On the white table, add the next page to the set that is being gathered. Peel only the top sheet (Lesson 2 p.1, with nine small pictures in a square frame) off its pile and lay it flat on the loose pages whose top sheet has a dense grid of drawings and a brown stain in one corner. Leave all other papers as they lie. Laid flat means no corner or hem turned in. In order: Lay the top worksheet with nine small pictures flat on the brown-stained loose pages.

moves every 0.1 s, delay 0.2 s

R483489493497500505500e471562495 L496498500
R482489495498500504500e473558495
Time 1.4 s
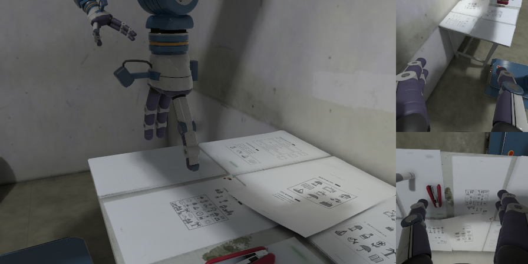C520 R488552384500600500452500588126t500425646i512574647m488574647e432443346 L424526583561564452431512428126t500575645i512426647m488426647e347417590

R477492487499506504500e492515498
R490492488499496499500e490527500
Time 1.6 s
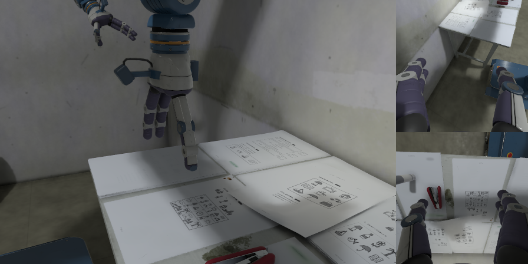C520 R486552385495600499453499588126t500425646i512574647m488574647e428450344 L423526584561564453431512428126t500575645i512426647m488426647e347418590

R489493484499497500500e494514499
R496491481498488500500e488530499
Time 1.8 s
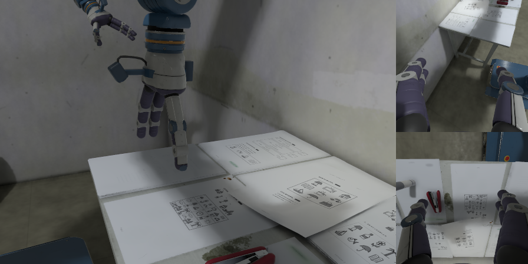C520 R484552383494600497453500588126t500425646i512574647m488574647e429448344 L423526584561564453431512428126t500575645i512426647m488426647e347418590

R487492478498490502500e496509499
R493490478497482501500e489524498
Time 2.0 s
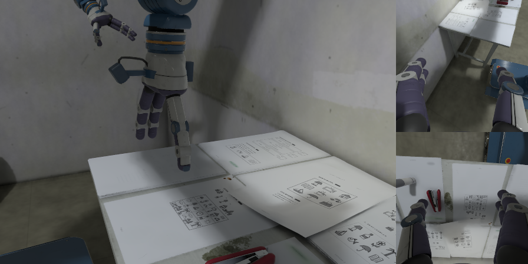C520 R485552381494600496448500585126t500425646i512574647m488574647e430447344 L423526584560564453431512428126t500575645i512426647m488426647e347418590

R500488476496480499500e484538497
R500486476497479499500e491518498
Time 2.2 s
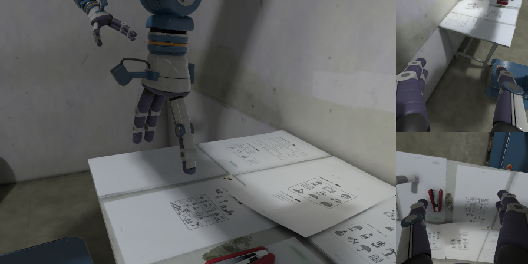C520 R485553378493600493438501579126t500425646i512574647m488574647e430446345 L423526584560564453431512428126t500575645i512426647m488426647e347418590

R497488470496479501500
R497488467495476503500
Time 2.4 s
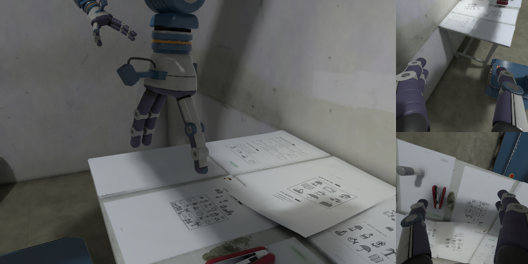C520 R488551375495599490427503568126t500425646i512574647m488574647e430446345 L423526584561564453431512428126t500575645i512426647m488426647e347418590

R497485467495474503500
R496482466494471503500e511482505
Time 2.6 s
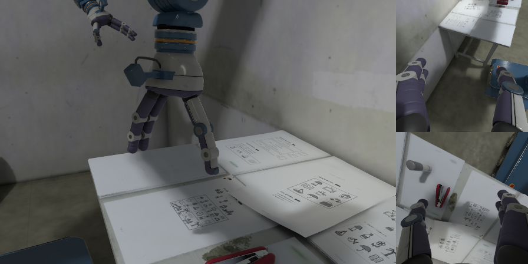C520 R490551370494599486416503555126t500425646i512574647m488574647e430446345 L423526584560564453431512428126t500575645i512426647m488426647e347418590

R502480465494469504500e526464515
R509481463493468505500e539457530
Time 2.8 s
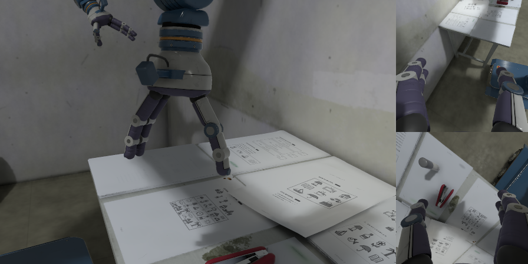C520 R492549364495598480407503536126t500425646i512574647m488574647e433442346 L423526584561564453431512428126t500575645i512426647m488426647e347418590

R509480469494466507500e541458534
R509481476494464509500e542462537
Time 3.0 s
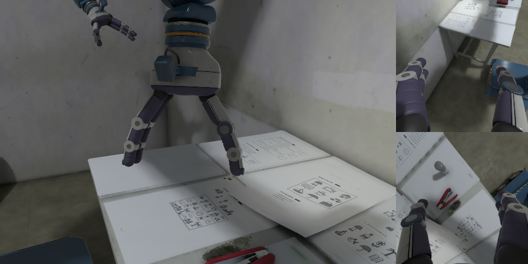C520 R495548357496597475401500514126t500425646i512574647m488574647e436438348 L423526584561564453431512428126t500575645i512426647m488426647e347418590

R512482480493463509500
R516483482492462510500
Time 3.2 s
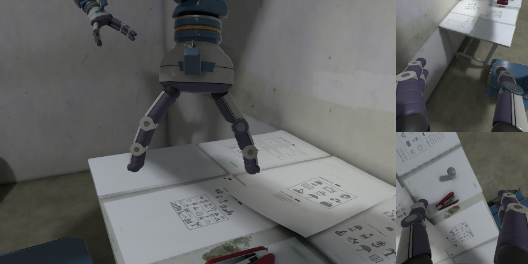C520 R499545352497595470401494489126t500425646i512574647m488574647e440434351 L423526584561564453431512428126t500575645i512426647m488426647e347418590

R519484485492460512500
R521486489492459513500
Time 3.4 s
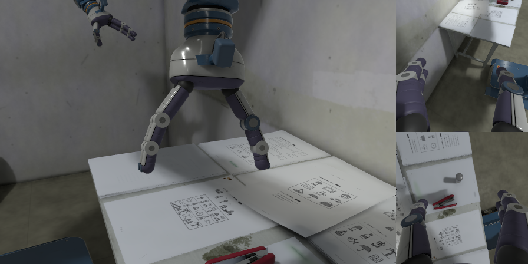C520 R504543349500593464408486463126t500425646i512574647m488574647e444430355 L423526584561564453431512428126t500575645i512426647m488426647e347418590

R522487493491459514500
R523488498491460514500
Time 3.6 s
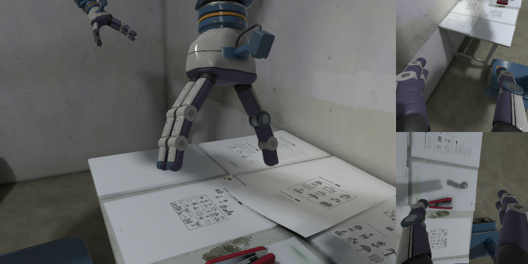C520 R510541347503591459425475439126t500425646i512574647m488574647e450427361 L423526584561564453431512428126t500575645i512426647m488426647e347418590

R524489503491459515500
R525491507490458516500
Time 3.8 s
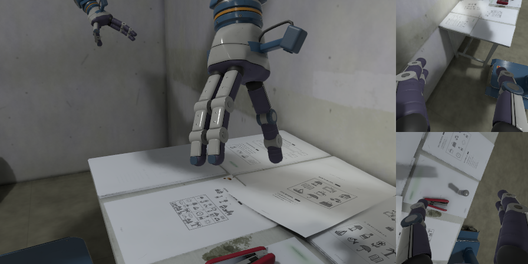C520 R516539347506589455449464422126t500425646i512574647m488574647e455425367 L423526584561564453431512428126t500575645i512426647m488426647e347418590

R524494511490459517500
R524496515490459517500
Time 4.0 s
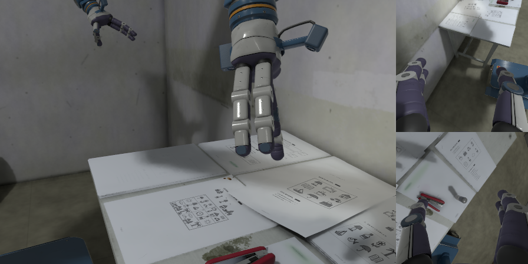C520 R522538348510587451479454414126t500425646i512574647m488574647e459425374 L423526584561564453431512428126t500575645i512426647m488426647e347418590

R524498519490459517500
R521500522490461517500
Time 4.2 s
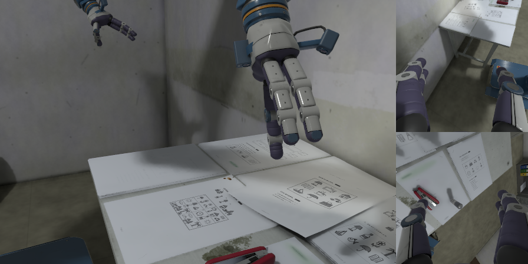C520 R529538352514585449511447416126t500425646i512574647m488574647e463426381 L423526584561564453431512428126t500575645i512426647m488426647e347418590

R520502526490461517500
R518504528490462516500
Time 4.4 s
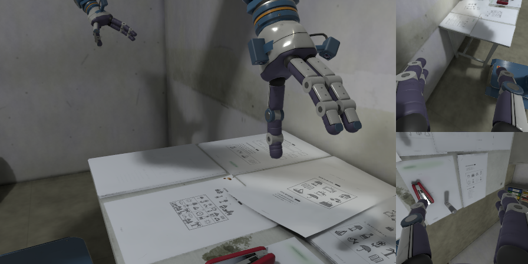C520 R534538357519583447541445427126t500425646i512574647m488574647e465428388 L423526584561564453431512428126t500575645i512426647m488426647e347418590

R515505530490464515500
R513507532490465515500
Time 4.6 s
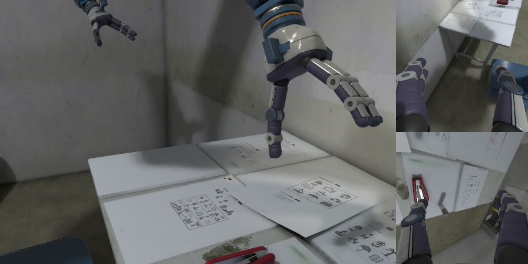C520 R540540363523582448565447446126t500425646i512574647m488574647e468431394 L423526584561564453431512428126t500575645i512426647m488426647e347418590

R510508532490467514500
R507509532491468513500
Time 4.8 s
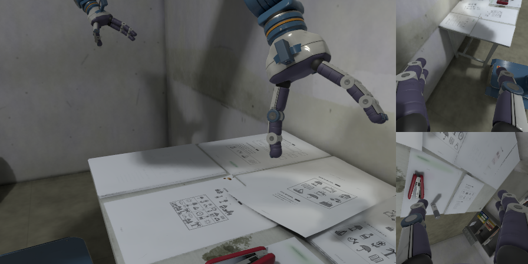C520 R544542371528581448582452468126t500425646i512574647m488574647e469434401 L423526584561564453431512428126t500575645i512426647m488426647e347418590

R504509530492471512500
R502508529492473511500
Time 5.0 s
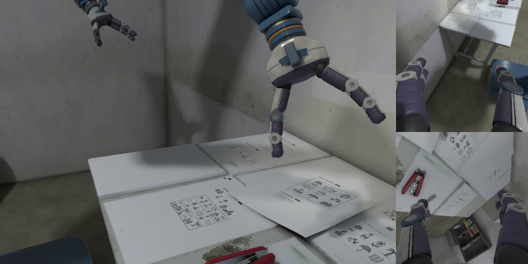C520 R547545378531581450591459492126t500425646i512574647m488574647e470436406 L423526584561564453431512428126t500575645i512426647m488426647e347418590

R501508528492475510500
R499508525493478509500
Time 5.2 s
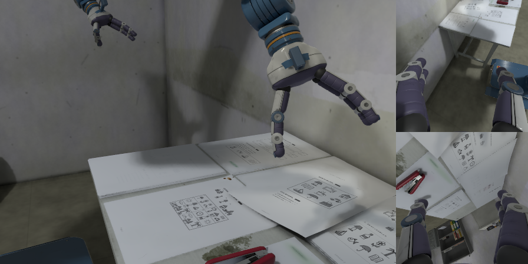C520 R549547385534581452594468512126t500425646i512574647m488574647e470439410 L423526584561564453431512428126t500575645i512426647m488426647e347418590

R497507522494481507500
R496505520495483506500
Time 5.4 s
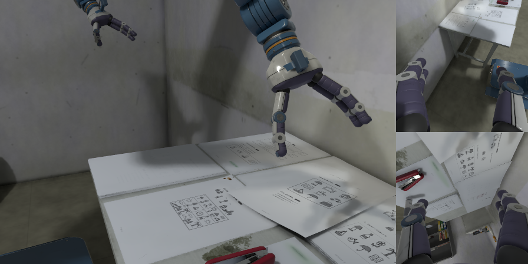C520 R550550391536581454592475529126t500425646i512574647m488574647e470442414 L423526584561564453431512428126t500575645i512426647m488426647e347418590

R494504516496486505500
R494503512496489504500
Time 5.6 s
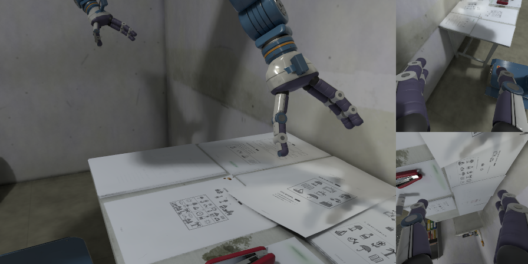C520 R551552396538581456589481542126t500425646i512574647m488574647e470443417 L423526584561564453431512428126t500575645i512426647m488426647e347418590

R494500508497492502500
R493499504498495501500
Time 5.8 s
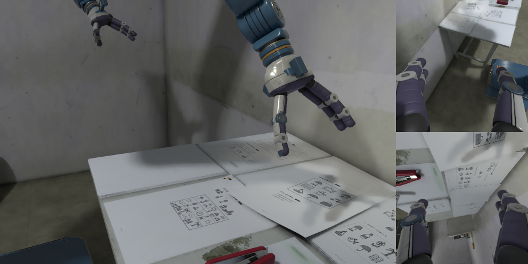C520 R551554399539581457585485550126t500425646i512574647m488574647e470445419 L423526584561564453431512428126t500575645i512426647m488426647e347418590

R493497500
hold
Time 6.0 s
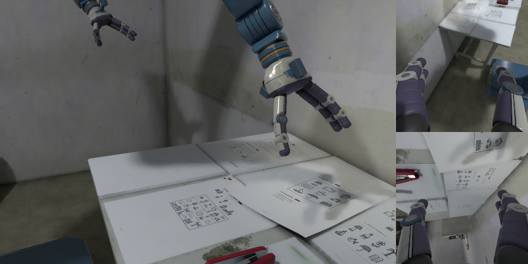C520 R551554401540581458583487554126t500425646i512574647m488574647e470445420 L423526584561564453431512428126t500575645i512426647m488426647e347418590

hold
hold
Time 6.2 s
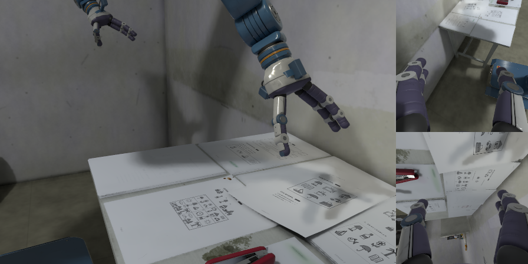C520 R551555402540582458583487554126t500425646i512574647m488574647e470445420 L423526584561564453431512428126t500575645i512426647m488426647e347418590

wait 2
R492494496
R491494496
hold
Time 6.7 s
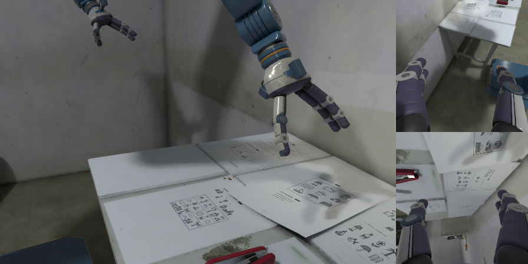C520 R551555402540582458583487554126t500425646i512574647m488574647e470445420 L423526584561564453431512428126t500575645i512426647m488426647e347418590

hold
hold
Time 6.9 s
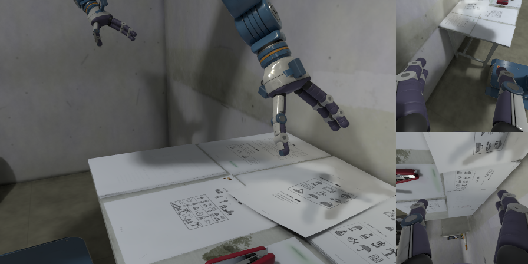C520 R551554401540582458583487554126t500425646i512574647m488574647e470444420 L423526584561564453431512428126t500575645i512426647m488426647e347418590

R493497496 L495499500
R493501496e497526506 L495503500e525509496
R493508497e497532506 L495510501e525516496
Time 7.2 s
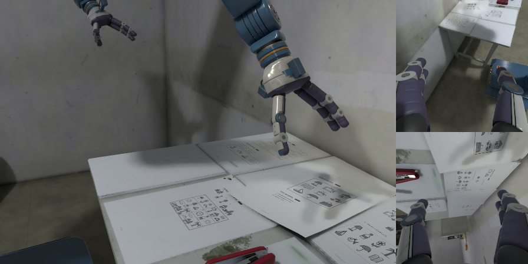C520 R551554401540582458583487554126t500425646i512574647m488574647e470444420 L423526584561564453431512428126t500575645i512426647m488426647e347418590

R493515497e497539507 L496517501e526523496
R494521497e496545507 L497523501e529527496
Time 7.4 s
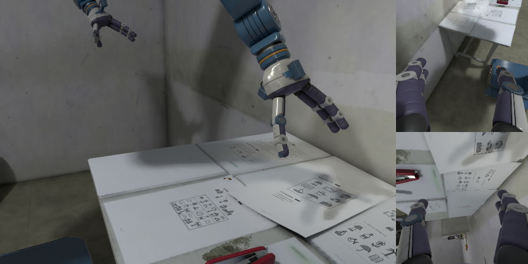C520 R550557401540582458583487554126t500425646i512574647m488574647e470447420 L423529584561564453431512428126t500575645i512426647m488426647e347420590

R494523497e496549507 L497526500e530529495
R494522497e496547507 L496524500e528529496
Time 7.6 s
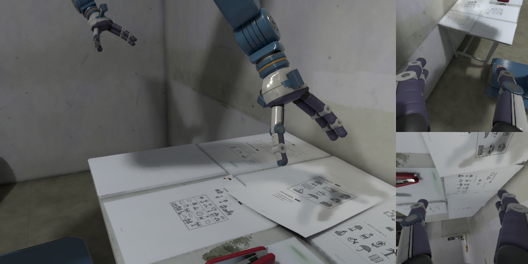C520 R550562401540581458583487554126t500425646i512574647m488574647e470452420 L423534584560564453431512428126t500575645i512426647m488426647e348425590

R493519497e496543506 L496521500e525527496
R493517497e497541506 L496519501e523526496
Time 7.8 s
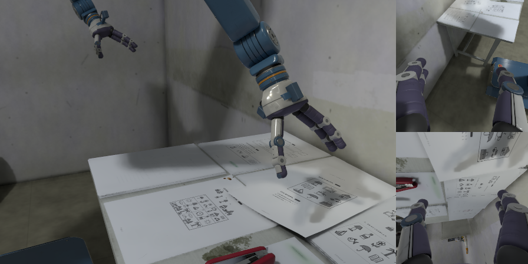C520 R551568401540581458583487554126t500425646i512574647m488574647e469458420 L423539584560564453431511428126t500575645i512426647m488426647e349430590

R493518497e497541506 L496520501e524527496
R493517497e497540506 L496519501e523526496
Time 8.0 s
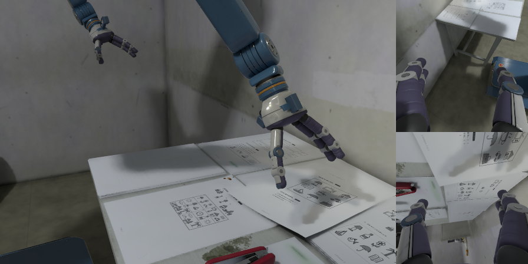C520 R551572401540581458583487554126t500425646i512574647m488574647e469463420 L423544584560564453431512428126t500575645i512426647m488426647e349435590

R493518497e497541506 L496521500e524527496
R494516498e497539506 L496519500e523526496
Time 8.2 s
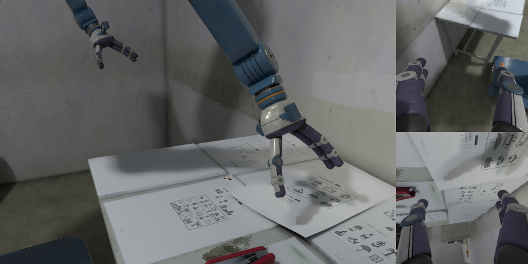C520 R550577401540581458583487554126t500425646i512574647m488574647e469468420 L423549584560564453431512428126t500575645i512426647m488426647e349440590

R493517498e497540506 L496520500e523526496
R493516497e497539505 L496518500e522525496
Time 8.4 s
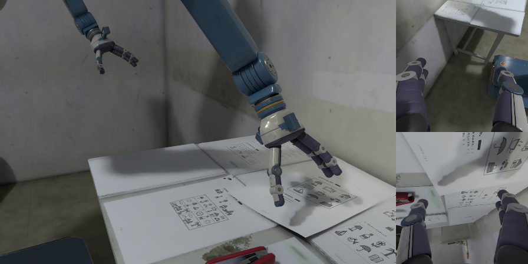C520 R551582401540581458583487554126t500425646i512574647m488574647e469473420 L423553584560564453431511428126t500575645i512426647m488426647e349444590

R493515497e497537505 L496517500e521524496
R494508497e498530504 L496511501e518519496
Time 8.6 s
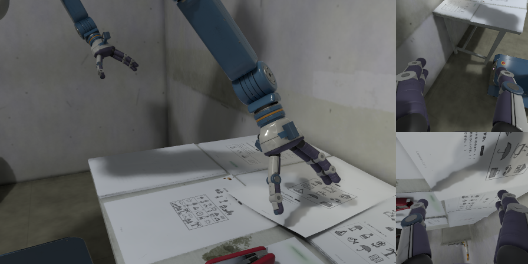C520 R550586401540581458583487554126t500425646i512574647m488574647e469477420 L423558584560564453431512428126t500575645i512426647m488426647e349449590

R494501497 Le519512496
hold
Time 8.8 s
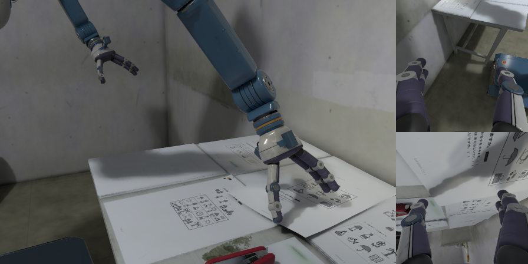C520 R551589401540581458583487554126t500425646i512574647m488574647e470480420 L423561584560564453431512428126t500575645i512426647m488426647e348452590

hold
hold
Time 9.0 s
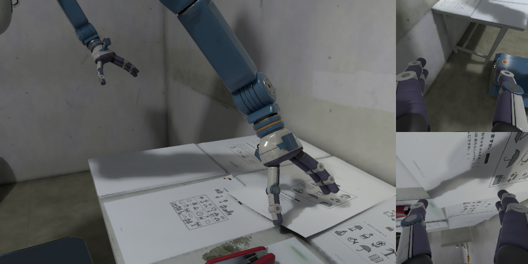C520 R551589401540581458583487554126t500425646i512574647m488574647e470480420 L423561584561564453432512428126t500575645i512426647m488426647e347453590

hold
hold
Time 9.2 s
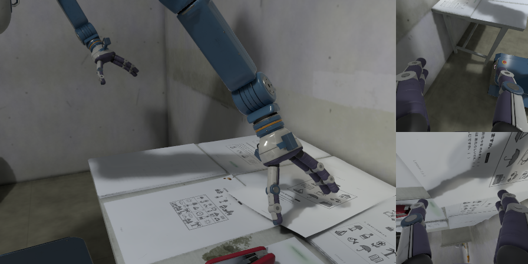C520 R550589401540581458583487554126t500425646i512574647m488574647e470480420 L423561584561564453431512428126t500575645i512426647m488426647e348453590

R493498497 L496498500
R492500496500499499500
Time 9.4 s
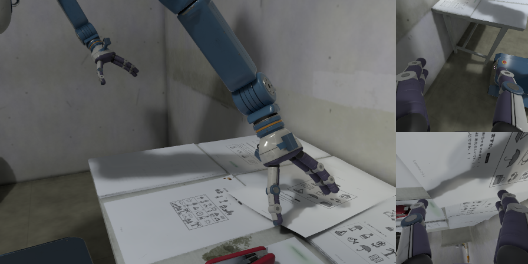C520 R551589401540581458583487554126t500425646i512574647m488574647e470480420 L423561584560564453431512428126t500575645i512426647m488426647e348453590

R492501495
R492501495
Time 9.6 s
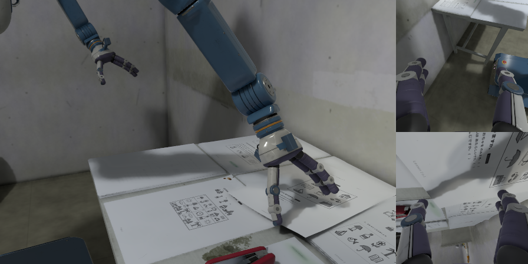C520 R550590401540581458583487554126t500425646i512574647m488574647e470480420 L423561584560564453431512428126t500575645i512426647m488426647e348453590

R493502496
R493502497
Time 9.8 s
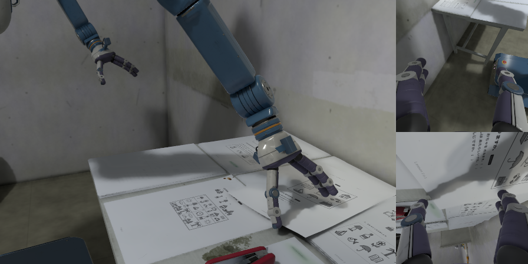C520 R550591400541581459583486555126t500425646i512574647m488574647e470481419 L423561584560564453431512428126t500575645i512426647m488426647e348453590

R493502498
R493501498
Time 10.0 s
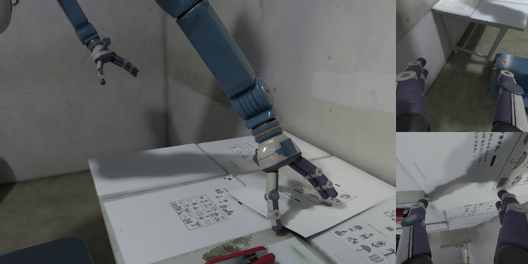C520 R550592400541581459583486555126t500425646i512574647m488574647e469482420 L423561584560564453431512428126t500575645i512426647m488426647e348453590

R493501498
R493501497
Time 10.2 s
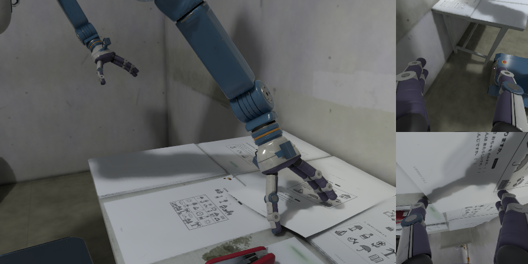C520 R550593401541581459583486555126t500425646i512574647m488574647e469484420 L423561584560564453431512428126t500575645i512426647m488426647e348453590

R493495497 L497498499
R493495497
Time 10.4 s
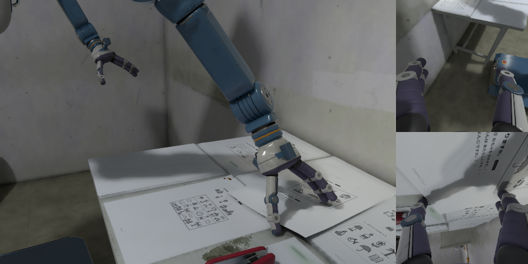C520 R550594401541581458583487555126t500425645i512574647m488574647e469485420 L423561584561564453431512428126t500575645i512426647m488426647e348453590

hold
hold
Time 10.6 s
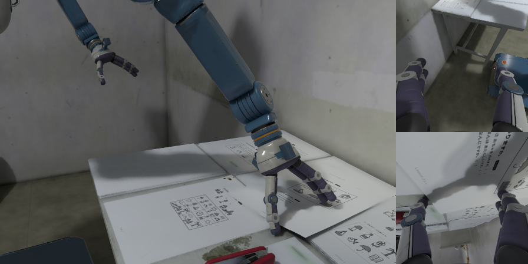C520 R550593401541581459583487555126t500425645i512574647m488574647e469484420 L423561583560564453431512428126t500575645i512426647m488426647e348453590

hold
hold
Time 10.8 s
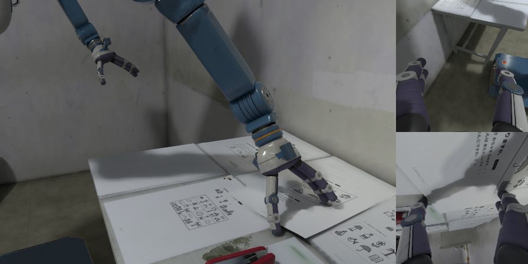C520 R550594400541581459583487555126t500425645i512574647m488574647e469484420 L423561583560564453431512428126t500575645i512426647m488426647e348453590

R495496498 L496498501
R497495499500500498500
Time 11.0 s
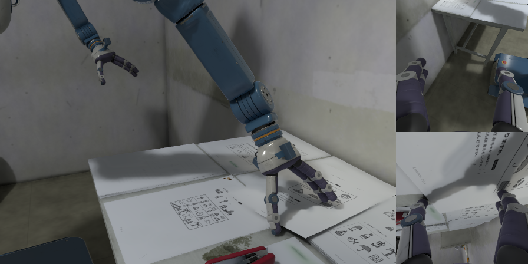C520 R550594401541581459583486555126t500425645i512574647m488574647e469484420 L423561583560564453431512428126t500575645i512426647m488426647e348452590

R496491499503500493500
R494487498506500488500
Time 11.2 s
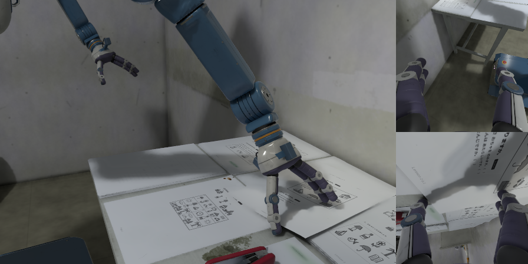C520 R551594401541581459583486555126t500424645i512574647m488574647e469484420 L423561584560564453431512428126t500575645i512426647m488426647e348453590

R493486496508500485500
R492487496509500485500
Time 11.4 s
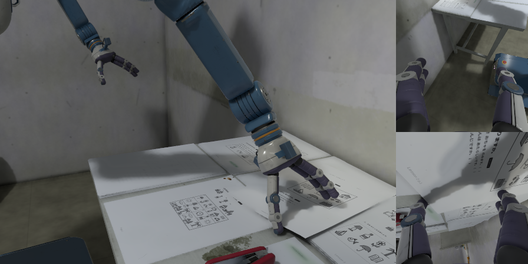C520 R551592401547580462581477554126t500424645i512574647m488574647e470480418 L423561584560564453431511428126t500575645i512426647m488426647e348453590

R493488496509500486500
R494489496509500486500
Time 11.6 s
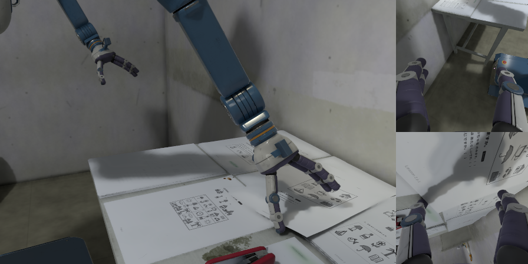C520 R551589401556576468578465552126t500425645i512574647m488574647e470476416 L423561584560564453431512428126t500575645i512426647m488426647e348453590

R494488495509500485500
R495486496510500484500
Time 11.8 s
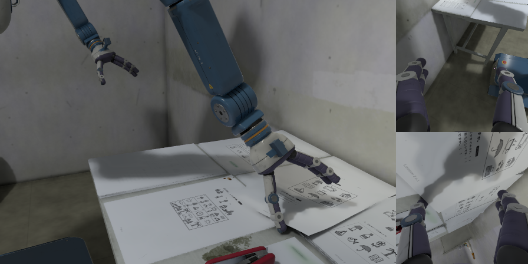C520 R551587401563573473574455550126t500425645i512574647m488574647e470474413 L423561584560564453431512428126t500575645i512426647m488426647e348453590

R495486496510500484500
R495485496510500485500
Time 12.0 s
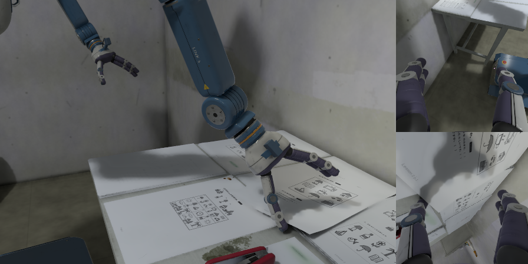C520 R551585401571567478568443546126t500425645i512574647m488574647e470472409 L423561584560564453431512428126t500575645i512426647m488426647e348453590

R497486498507500489500
R501489500
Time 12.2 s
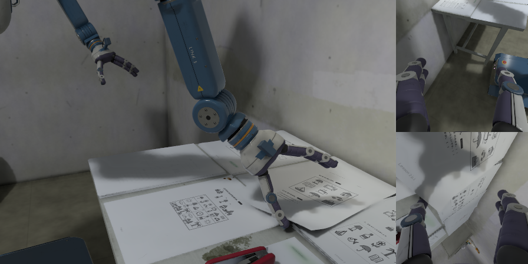C520 R550582401578560482561433541126t500425645i512574647m488574647e470471406 L423561584560564453431512428126t500575645i512426647m488426647e348453590

R502493500
hold
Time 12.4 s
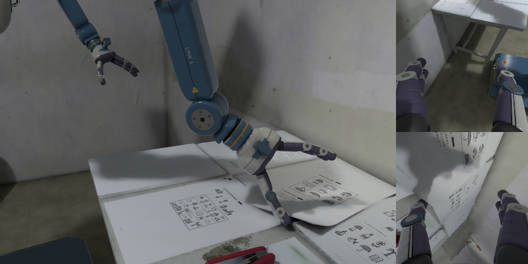C520 R550579401581557484558429539126t500425645i512574647m488574647e470470405 L423561584560564453431512428126t500575645i512426647m488426647e348453590

hold
hold
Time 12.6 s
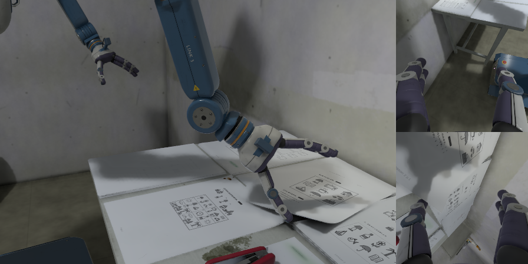C520 R551579401581557484558429539126t500425645i512574647m488574647e470470405 L423561584560564453431512428126t500575645i512426647m488426647e348453590

hold
R497500497t500502500i500498500m500498500
R496502496499500501500t500512500i500488500m500488500
R496503496t500512500
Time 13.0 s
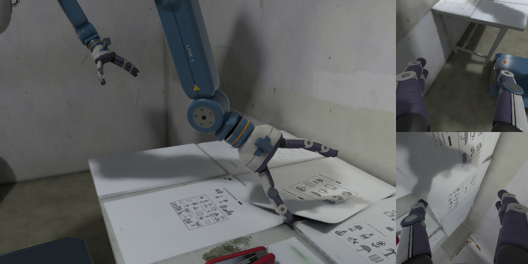C520 R551579401581557484558429539126t500425645i512574647m488574647e470470405 L423561584560564453431512428126t500575645i512426647m488426647e348453590

R498502496499500501500t500511500i500489500m500489500
R498501497499500502500t500508499i500490499m500490499
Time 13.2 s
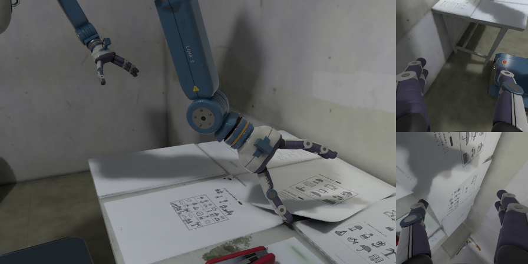C520 R550580401580558484559430540118t500431646i512567647m488567647e470470405 L423561584560564453431512428126t500575645i512426647m488426647e348453590

R497500497t500506500i500489500m500489500
R497500497499500501500t500506500i500489500m500489500
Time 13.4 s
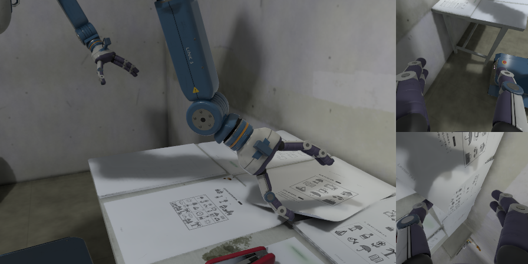C520 R550581401580558484559430540106t500438646i512561647m488561647e470471406 L423561584560564453431512428126t500575645i512426647m488426647e348453590

R497501497499500501500t500506500i500488500m500488500
R498501497499500501500t500507500i500489500m500489500
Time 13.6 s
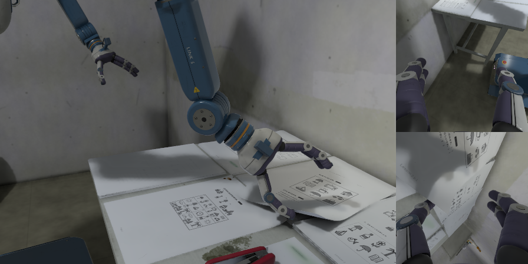C520 R550581401579559484560431540095t500442646i512554647m488554647e470471405 L423561584560564453431512428126t500575645i512426647m488426647e348453590

R497501497499500501500t500508500i500488500m500488500
R497501497499500501500t500509500i500488500m500488500
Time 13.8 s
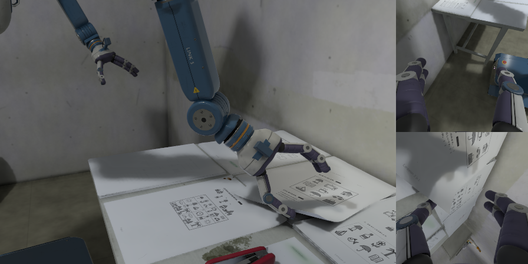C520 R550582400579560483561432541085t500445646i512547647m488547647e470471406 L423561584560564453431512428126t500575645i512426647m488426647e348453590

R497501497499501502500t500509500i500488500m500488500
R497500496t500509500i500488500m500488500
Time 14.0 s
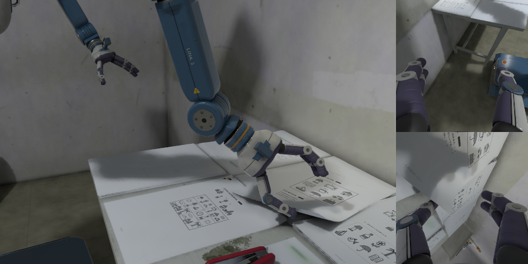C520 R550582400578560483561432541074t500450646i512541647m488541647e470471406 L423561584560564453431512428126t500575645i512426647m488426647e348453590

R497500496499500501500t500509500i500488500m500488500
R497500496499500501500t500511500i500488500m500488500
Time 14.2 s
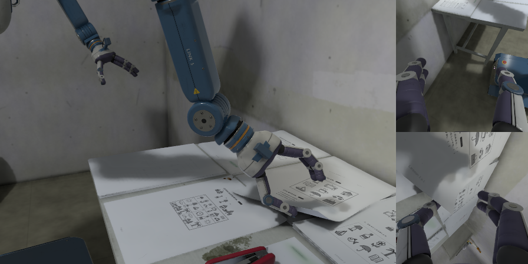C520 R549583400577561482562433541062t500455646i512534647m488534647e470471406 L423561584560564453431512428126t500575645i512426647m488426647e348453590

R497501496499500501500t500512500i500494500m500494500
R496502496499500501500t500512500i500494500m500494500
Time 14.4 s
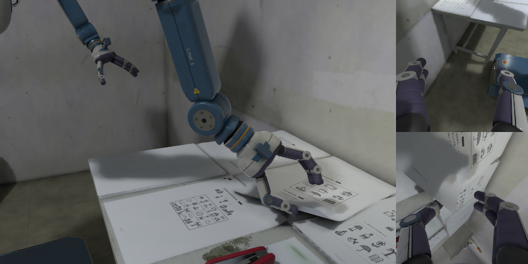C520 R549583400577562482563434542049t500460646i512527647m488527647e470471406 L423561584560564453431512428126t500575645i512426647m488426647e348453590

R494503496499500501500t500512500
R495501496499500501500t500502499i500497499m500497499
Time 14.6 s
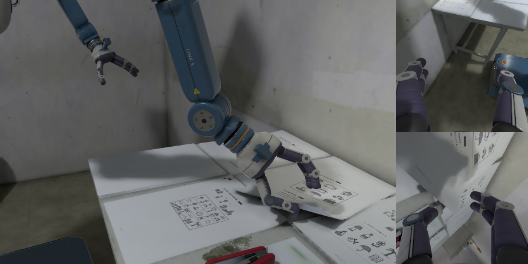C520 R549584399576562482563435542038t500468646i512522647m488522647e470472406 L423561584560564453431512428126t500575645i512426647m488426647e348453590

Rt500504499i500494499m500494499
Ri500499500m500499500
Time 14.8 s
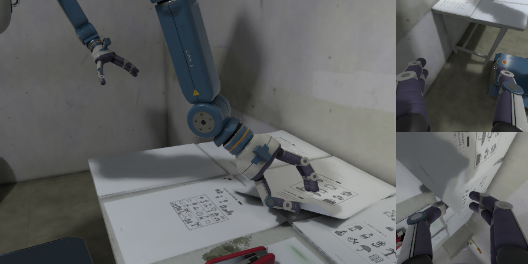C520 R548585399576563482564435542029t500474646i512520647m488520647e470472406 L423561584560564453431512428126t500575645i512426647m488426647e348453590

Rt500506499i500497499m500497499
hold
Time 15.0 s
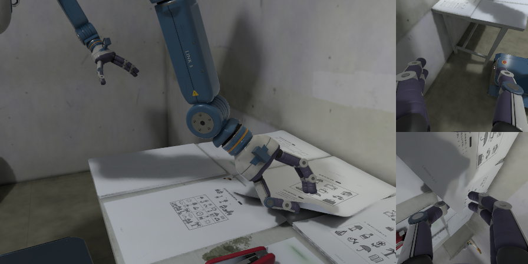C520 R548585399576563482564436542026t500474645i512518646m488518646e470472406 L423561584560564453431512428126t500575645i512426647m488426647e348453590

Rt500499500i500500501m500500501
Rt500501500i500498500m500498500
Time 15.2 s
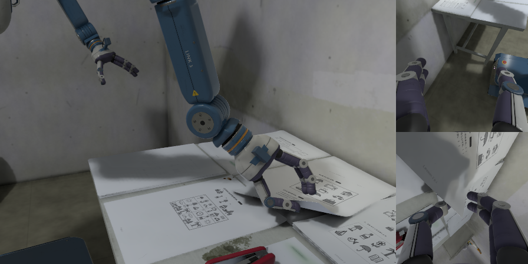C520 R548585399576563482564436542022t500478645i512517646m488517646e470472406 L423561584560564453431512428126t500575645i512426647m488426647e348453590

Rt500503501i500497501m500497501
Rt500503501i500495500m500495500
Rt500503501i500496500m500496500
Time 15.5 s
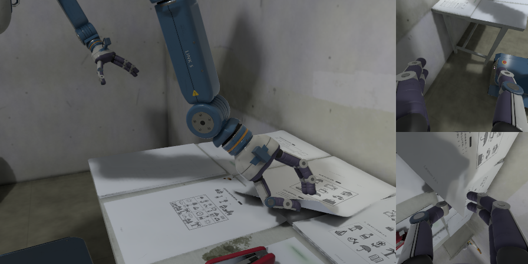C520 R548585399576563482564436542021t500478645i512516646m488516646e470472406 L423561584560564453431512428126t500575645i512426647m488426647e348453590

Rt500504500i500495500m500495500
Rt500505500i500495500m500495500
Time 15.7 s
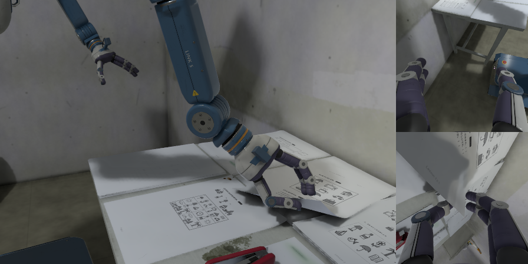C520 R548585399576563482564436542016t500480645i512513647m488513647e470472406 L423561584560564453431512428126t500575645i512426647m488426647e348453590

Rt500505500i500495500m500495500
Rt500505500i500495500m500495500
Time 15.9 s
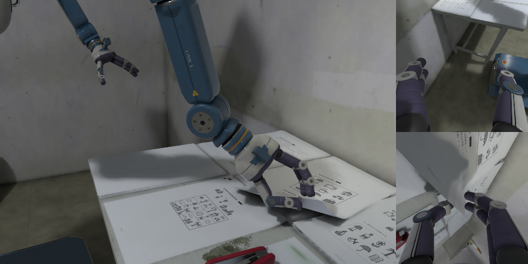C520 R548585399576563482564436542012t500482645i512511647m488511647e470472406 L423561584560564453431512428126t500575645i512426647m488426647e348453590

Rt500505500i500495500m500495500
Rt500505500i500495500m500495500
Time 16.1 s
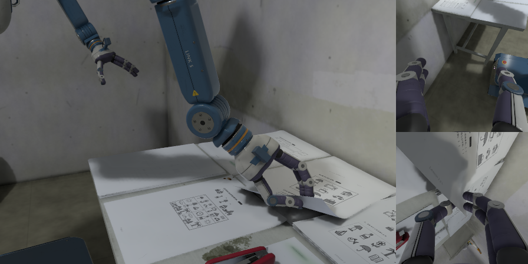C520 R548585399576563482564436542006t500485645i512508647m488508647e470472406 L423561584560564453431512428126t500575645i512426647m488426647e348453590

Rt500505500i500495500m500495500
Rt500505500i500495500m500495500
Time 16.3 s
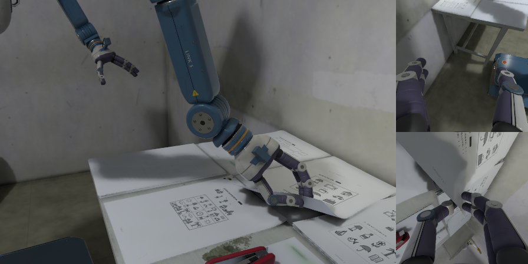C520 R548585399576563482564436542000t500488645i512506647m488506647e470472406 L423561584560564453431512428126t500575645i512426647m488426647e348453590

Rt500506500
Rt500507499
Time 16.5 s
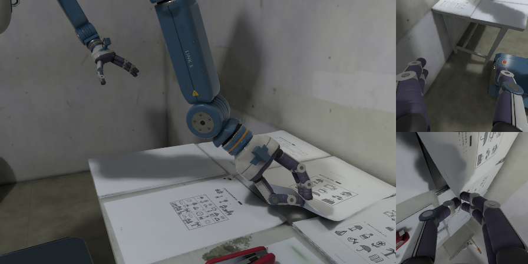C520 R548585399576563482564436542000t500490646i512504647m488504647e470472406 L423561584560564453431512428126t500575645i512426647m488426647e348453590

Rt500506498i500495498m500494498
Rt500508496i500493497m500492496
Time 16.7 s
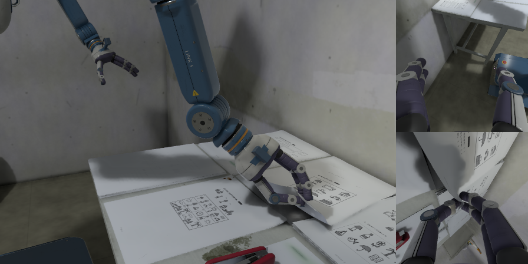C520 R548585399576563482564436542000t500490647i512503648m488504648e470472406 L423561584560564453431512428126t500575645i512426647m488426647e348453590

hold
hold
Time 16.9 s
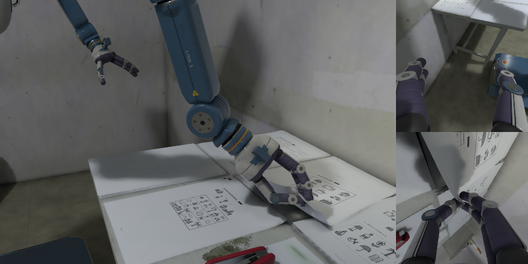C520 R548585399576563482564436542000t500491647i512503648m488504648e470472406 L423561584560564453431512428126t500575645i512426647m488426647e348453590

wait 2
R498496497 L496495500
R498490497e501504512 L496489500e523496496
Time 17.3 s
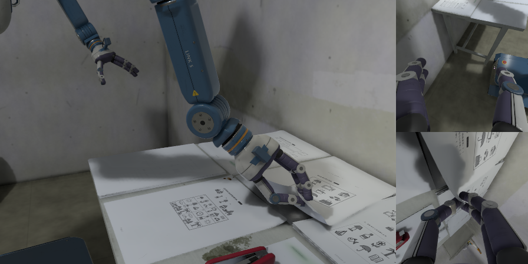C520 R548585399576563482564436542000t500491647i512503648m488504648e470472406 L423561584560564453431512428126t500575645i512426647m488426647e348453590

R498481497e501496513 L496481500e524487496
R498474497e501489512 L496474500e523480497
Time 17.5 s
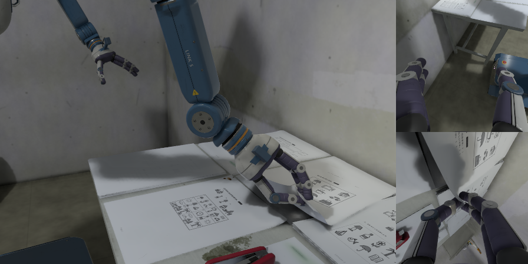C520 R548583399576563482564436542000t500491647i512503648m488504648e470470405 L423559584560564453431512428126t500575645i512426647m488426647e347451590

R498472497m500493497e501486510 L495471500e519479497
R498473497e501487511 L495472501e520480497
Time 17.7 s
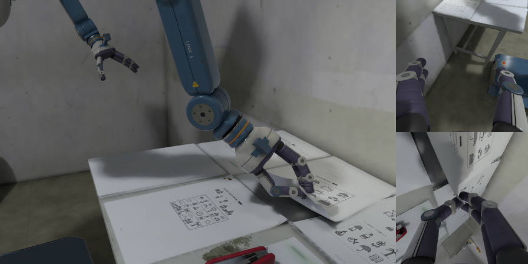C520 R548578399576563482564436542000t500491647i512503648m488504648e470465405 L423554583561564453431512428126t500575645i512426647m488426647e347446590

R498475497e501489512 L495474501e523481497
R498479497e501493514 L496479501e528483496
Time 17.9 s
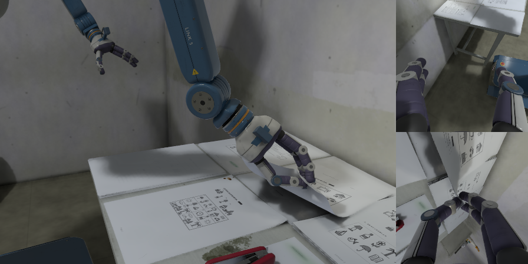C520 R548573399576563482564436542000t500491647i512503648m488504648e470460405 L423549583561564453431512428126t500575645i512426647m488426647e346441590

R498487497e501501516 L496487501e531489496
hold
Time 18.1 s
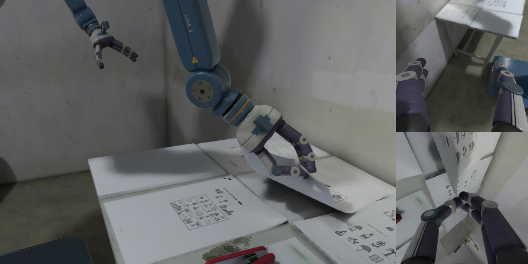C520 R548568399576563482564436542000t500491647i512503648m488504648e470455405 L423544584561564453431512428126t500575645i512426647m488426647e346437590

hold
hold
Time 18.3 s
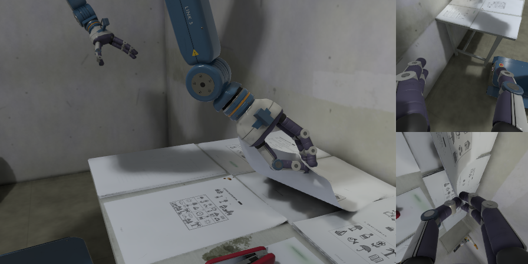C520 R548567399576563482564436542000t500491647i512503648m488504648e470454406 L423543584561564453432512428126t500575645i512426647m488426647e348435590

hold
R498497497
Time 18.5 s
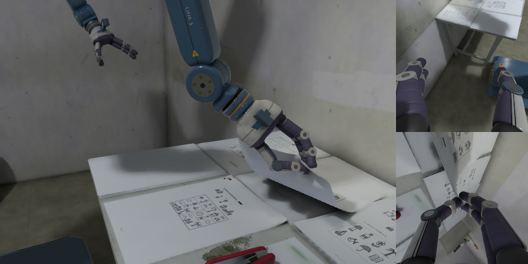C520 R548567399576563482564436542000t500491647i512503648m488504648e470454406 L423544584560564453431512428126t500575645i512426647m488426647e348435590

R495497497
R489498498499501501500
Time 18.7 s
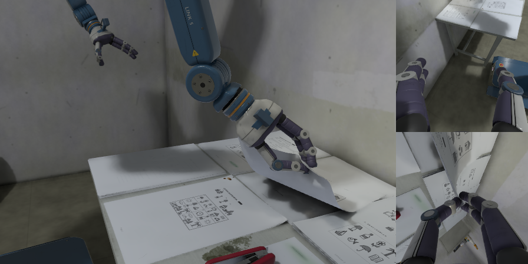C520 R548567399576563482564436542000t500491647i512503648m488504648e470454406 L423543584561564453431512428126t500575645i512426647m488426647e348435590

R480498497499502501500
R471497496499502501500
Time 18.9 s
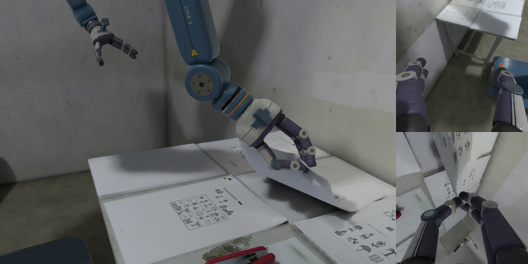C520 R546567399575563481564436542000t500491647i512503648m488504648e470453405 L423543584561564453431512428126t500575645i512426647m488426647e348435590

R462497493498502502500
R456497491498503502500
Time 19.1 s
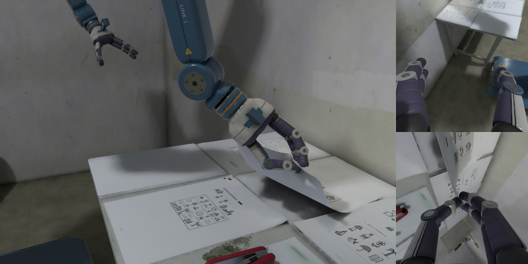C520 R541567399574564480565437542000t500491647i512503648m488504648e470451404 L423544584560564453431512428126t500575645i512426647m488426647e348435590

R452497489498503502500
R451498488498503503500
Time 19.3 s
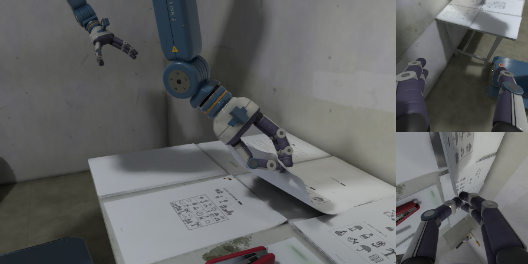C520 R532567398573565478567438541000t500491647i512503648m488504648e469449401 L423543584560564453431512428126t500575645i512426647m488426647e348435590

R451498487498503503500
R452498486498503502500
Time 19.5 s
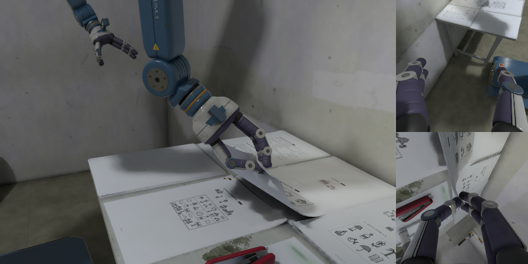C520 R522566396571566476569440541000t500491647i512503648m488504648e468447397 L423543584560564453431512428126t500575645i512426647m488426647e348435590

R451500484498503503500
R452501483498503503500
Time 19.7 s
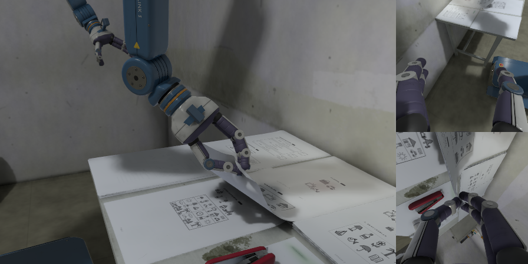C520 R512566394570567474571442540000t500491647i512503648m488504648e467447392 L423543584560564453431512428126t500575645i512426647m488426647e348435590

R453501482498503503500
R453503482498503503500
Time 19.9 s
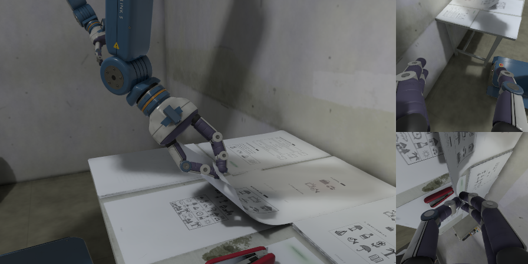C520 R502567391568568471573444539000t500491647i512503648m488504648e465448387 L423543584560564453431512428126t500575645i512426647m488426647e348435590

R453507482498503503500
R457512482498504503500
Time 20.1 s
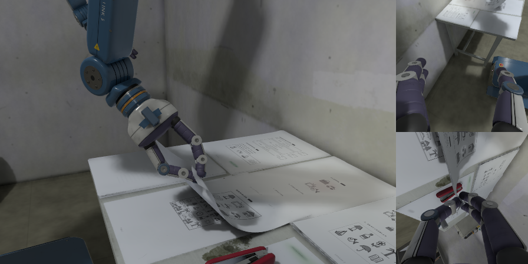C520 R492567387566569469575446538000t500491647i512503648m488504648e463450382 L423543584560564453431512428126t500575645i512426647m488426647e348435590

R466517485499504500500
R478523489502502494500
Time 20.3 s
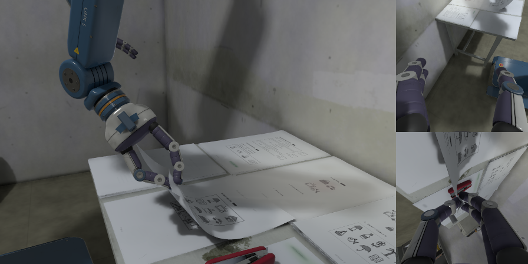C520 R483570384563570466577448537000t500491647i512503648m488504648e463454381 L423543584561564453431512428126t500575645i512426647m488426647e348435590

R487525494504500491500
R489524495505500490500
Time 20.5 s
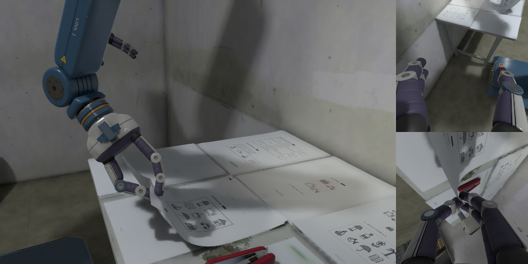C520 R479574382565568466576445535000t500491647i512503648m488504648e466460388 L423543584561564453431512428126t500575645i512426647m488426647e348435590

R492519496504500492500
R493516496503500493500
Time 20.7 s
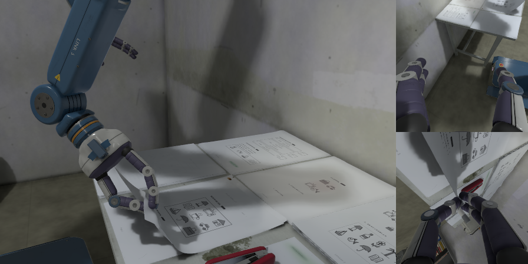C520 R477580381570564468571438533000t500491647i512503648m488504648e467470395 L423543584560564453431512428126t500575645i512426647m488426647e348435590

R494511497503500495500
R495508498502500496500
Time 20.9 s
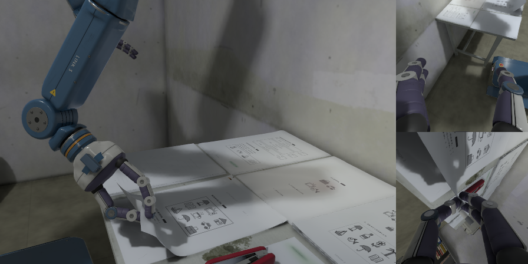C520 R475583380573561470568434532000t500491647i512503648m488504648e466476400 L423543584561564453431512428126t500575645i512426647m488426647e348435590

R497505499
hold
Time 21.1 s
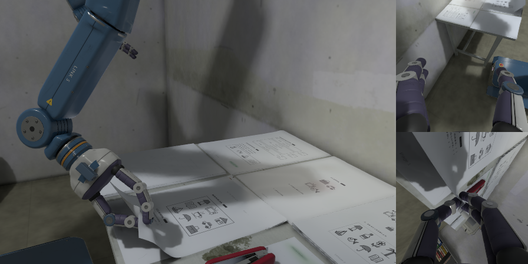C520 R475585380575559471566431530000t500491647i512503648m488504648e465480402 L423543584561564453431512428126t500575645i512426647m488426647e348435590

hold
hold
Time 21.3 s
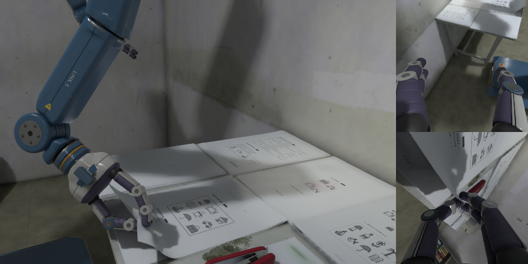C520 R474586380576559471565431530000t500491647i512503648m488504648e465481404 L423543584560564453431512428126t500575645i512426647m488426647e348435590

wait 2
R500500498
hold
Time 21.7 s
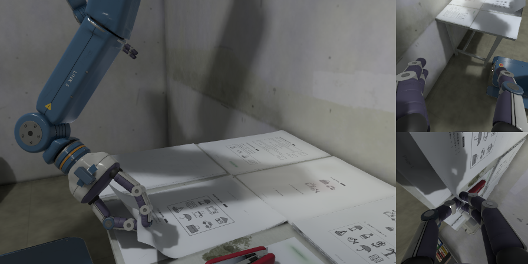C520 R474586380576559471566431530000t500491647i512503648m488504648e465481403 L423543584560564453431512428126t500575645i512426647m488426647e348435590

hold
hold
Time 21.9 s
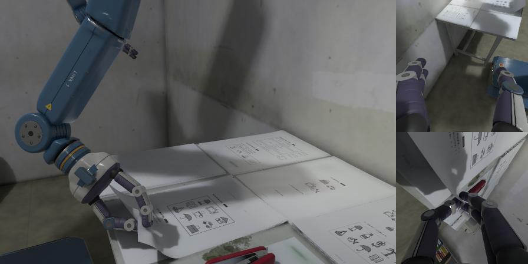C520 R475586380576559471566431530000t500491647i512503648m488504648e465481403 L423543584560564453431512428126t500575645i512426647m488426647e348435590

R501497500t500506497i500496498m500495498
R504494502t500498498i500506499m500505499
R504494502t500489499i500516499m500515499
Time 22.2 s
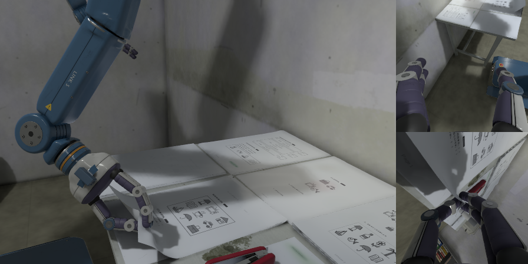C520 R475586380576559471566431530000t500490647i512503648m488504648e465481403 L423543584560564453431512428126t500575645i512426647m488426647e348435590

R502497500t500486499i500520499m500519499
R499503499t500487500
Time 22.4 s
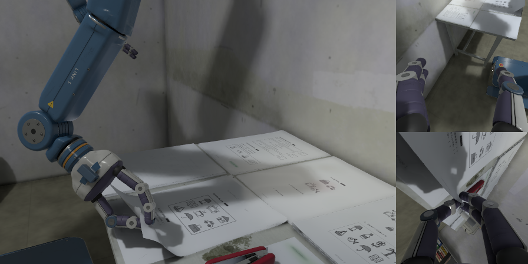C520 R476584381576559471566431530001t500488645i512507647m488507647e466479402 L423543584560564453431512428126t500575645i512426647m488426647e348435590

R496508498t500493500
R493510497
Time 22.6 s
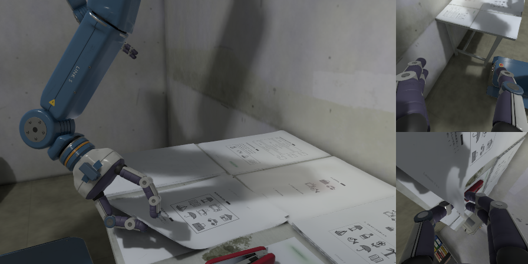C520 R476585381576559471566431530024t500479645i512519646m488519647e466479403 L423543584560564453431512428126t500575645i512426647m488426647e348435590

R491510495499500501500
R488507494499500503500
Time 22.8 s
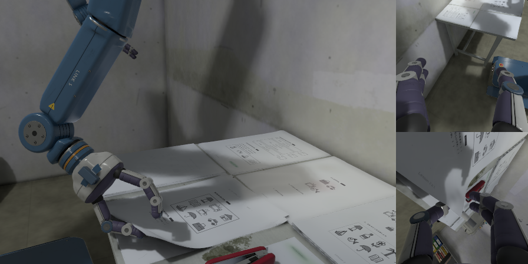C520 R475587380576559471566431530029t500476645i512522646m488523647e465482404 L423543584560564453431512428126t500575645i512426647m488426647e348435590

R485504493498500505500
R484500492497500507500
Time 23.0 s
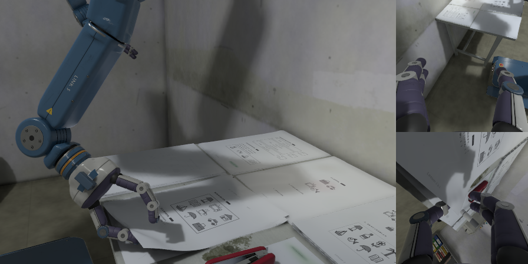C520 R473589379574560471567432531030t500476646i512523646m488523647e464484405 L423543584560564453431512428126t500575645i512426647m488426647e348435590

R484497492496500508500
R486492493495500510500
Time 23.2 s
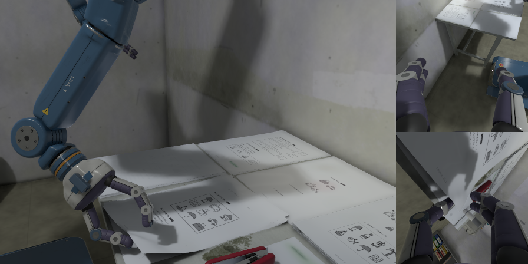C520 R470589378571563469570436532030t500476646i512523646m488523647e464483403 L423543584561564453431512428126t500575645i512426647m488426647e348435590

R487487493494500512500
R490480494494500513500
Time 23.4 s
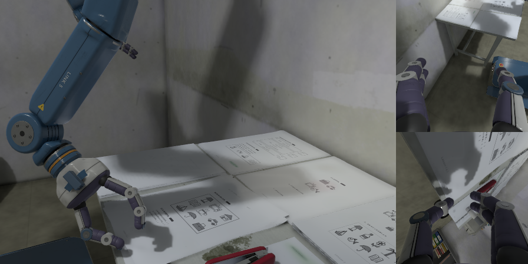C520 R467588376567566467574442534030t500476646i512523646m488523647e465480400 L423543584560564453431512428126t500575645i512426647m488426647e348435590

R492475495494500513500
R494473497495500511500
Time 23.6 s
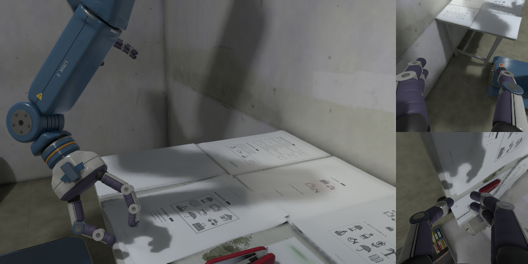C520 R465584375561571464579451537030t500476646i512523646m488523647e465473394 L423543584560564453431512428126t500575645i512426647m488426647e348435590

R495476497496500508500
R497482497497500505500
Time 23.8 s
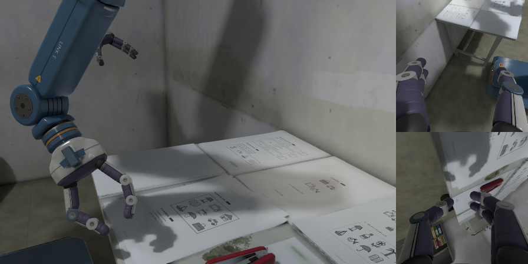C520 R464579375554575461583460538030t500476646i512523646m488523647e464464383 L423543584560564453431512428126t500575645i512426647m488426647e348435590

R498487497498500504500
hold
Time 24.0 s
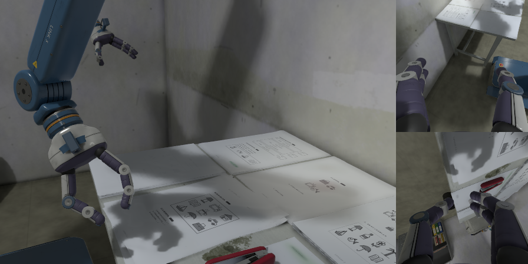C520 R463575375551576459585464539030t500476646i512523646m488523647e460459375 L423543584560564453431512428126t500575645i512426647m488426647e348435590

hold
hold
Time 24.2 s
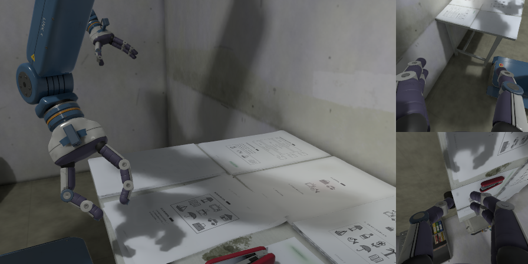C520 R463574375549577459585466539030t500476646i512523646m488523647e458458371 L423543584560564453431512428126t500575645i512426647m488426647e348435590

hold
hold
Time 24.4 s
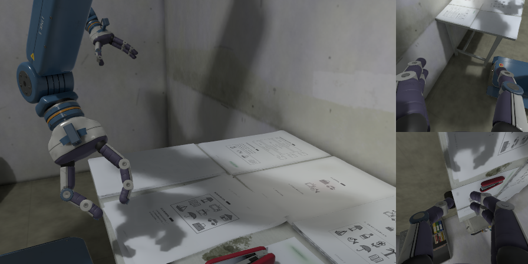C520 R463574375550576459585466539030t500476646i512523646m488523647e458458371 L423543584560564453431512428126t500575645i512426647m488426647e348435590

hold
hold
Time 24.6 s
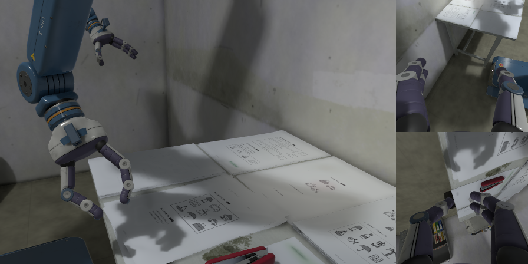C520 R463574375550576459585466539030t500476646i512523646m488523647e458458371 L423543584560564453431512428126t500575645i512426647m488426647e348435590

hold
hold
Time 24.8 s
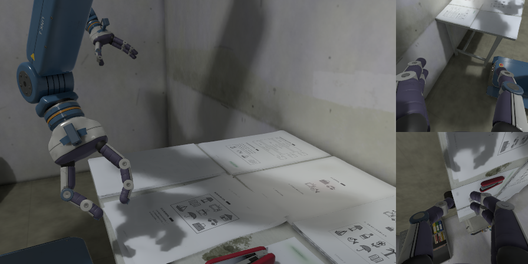C520 R463574375550576459585466539030t500476646i512523646m488523647e458458371 L423543584561564453431512428126t500575645i512426647m488426647e348435590

hold
hold
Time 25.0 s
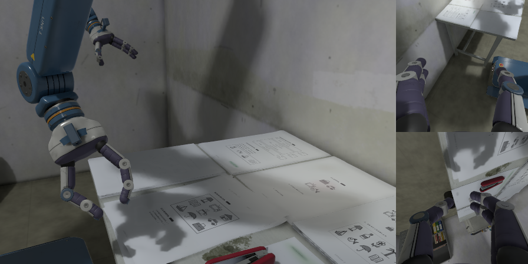C520 R463574375550576459585466539030t500476646i512523646m488523647e458458371 L423543584561564453431512428126t500575645i512426647m488426647e348435590

hold
hold
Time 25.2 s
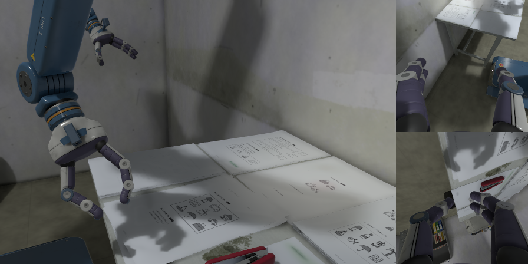C520 R463574375550576459585466539030t500476646i512523646m488523647e458458371 L423543584561564453431512428126t500575645i512426647m488426647e348435590

done
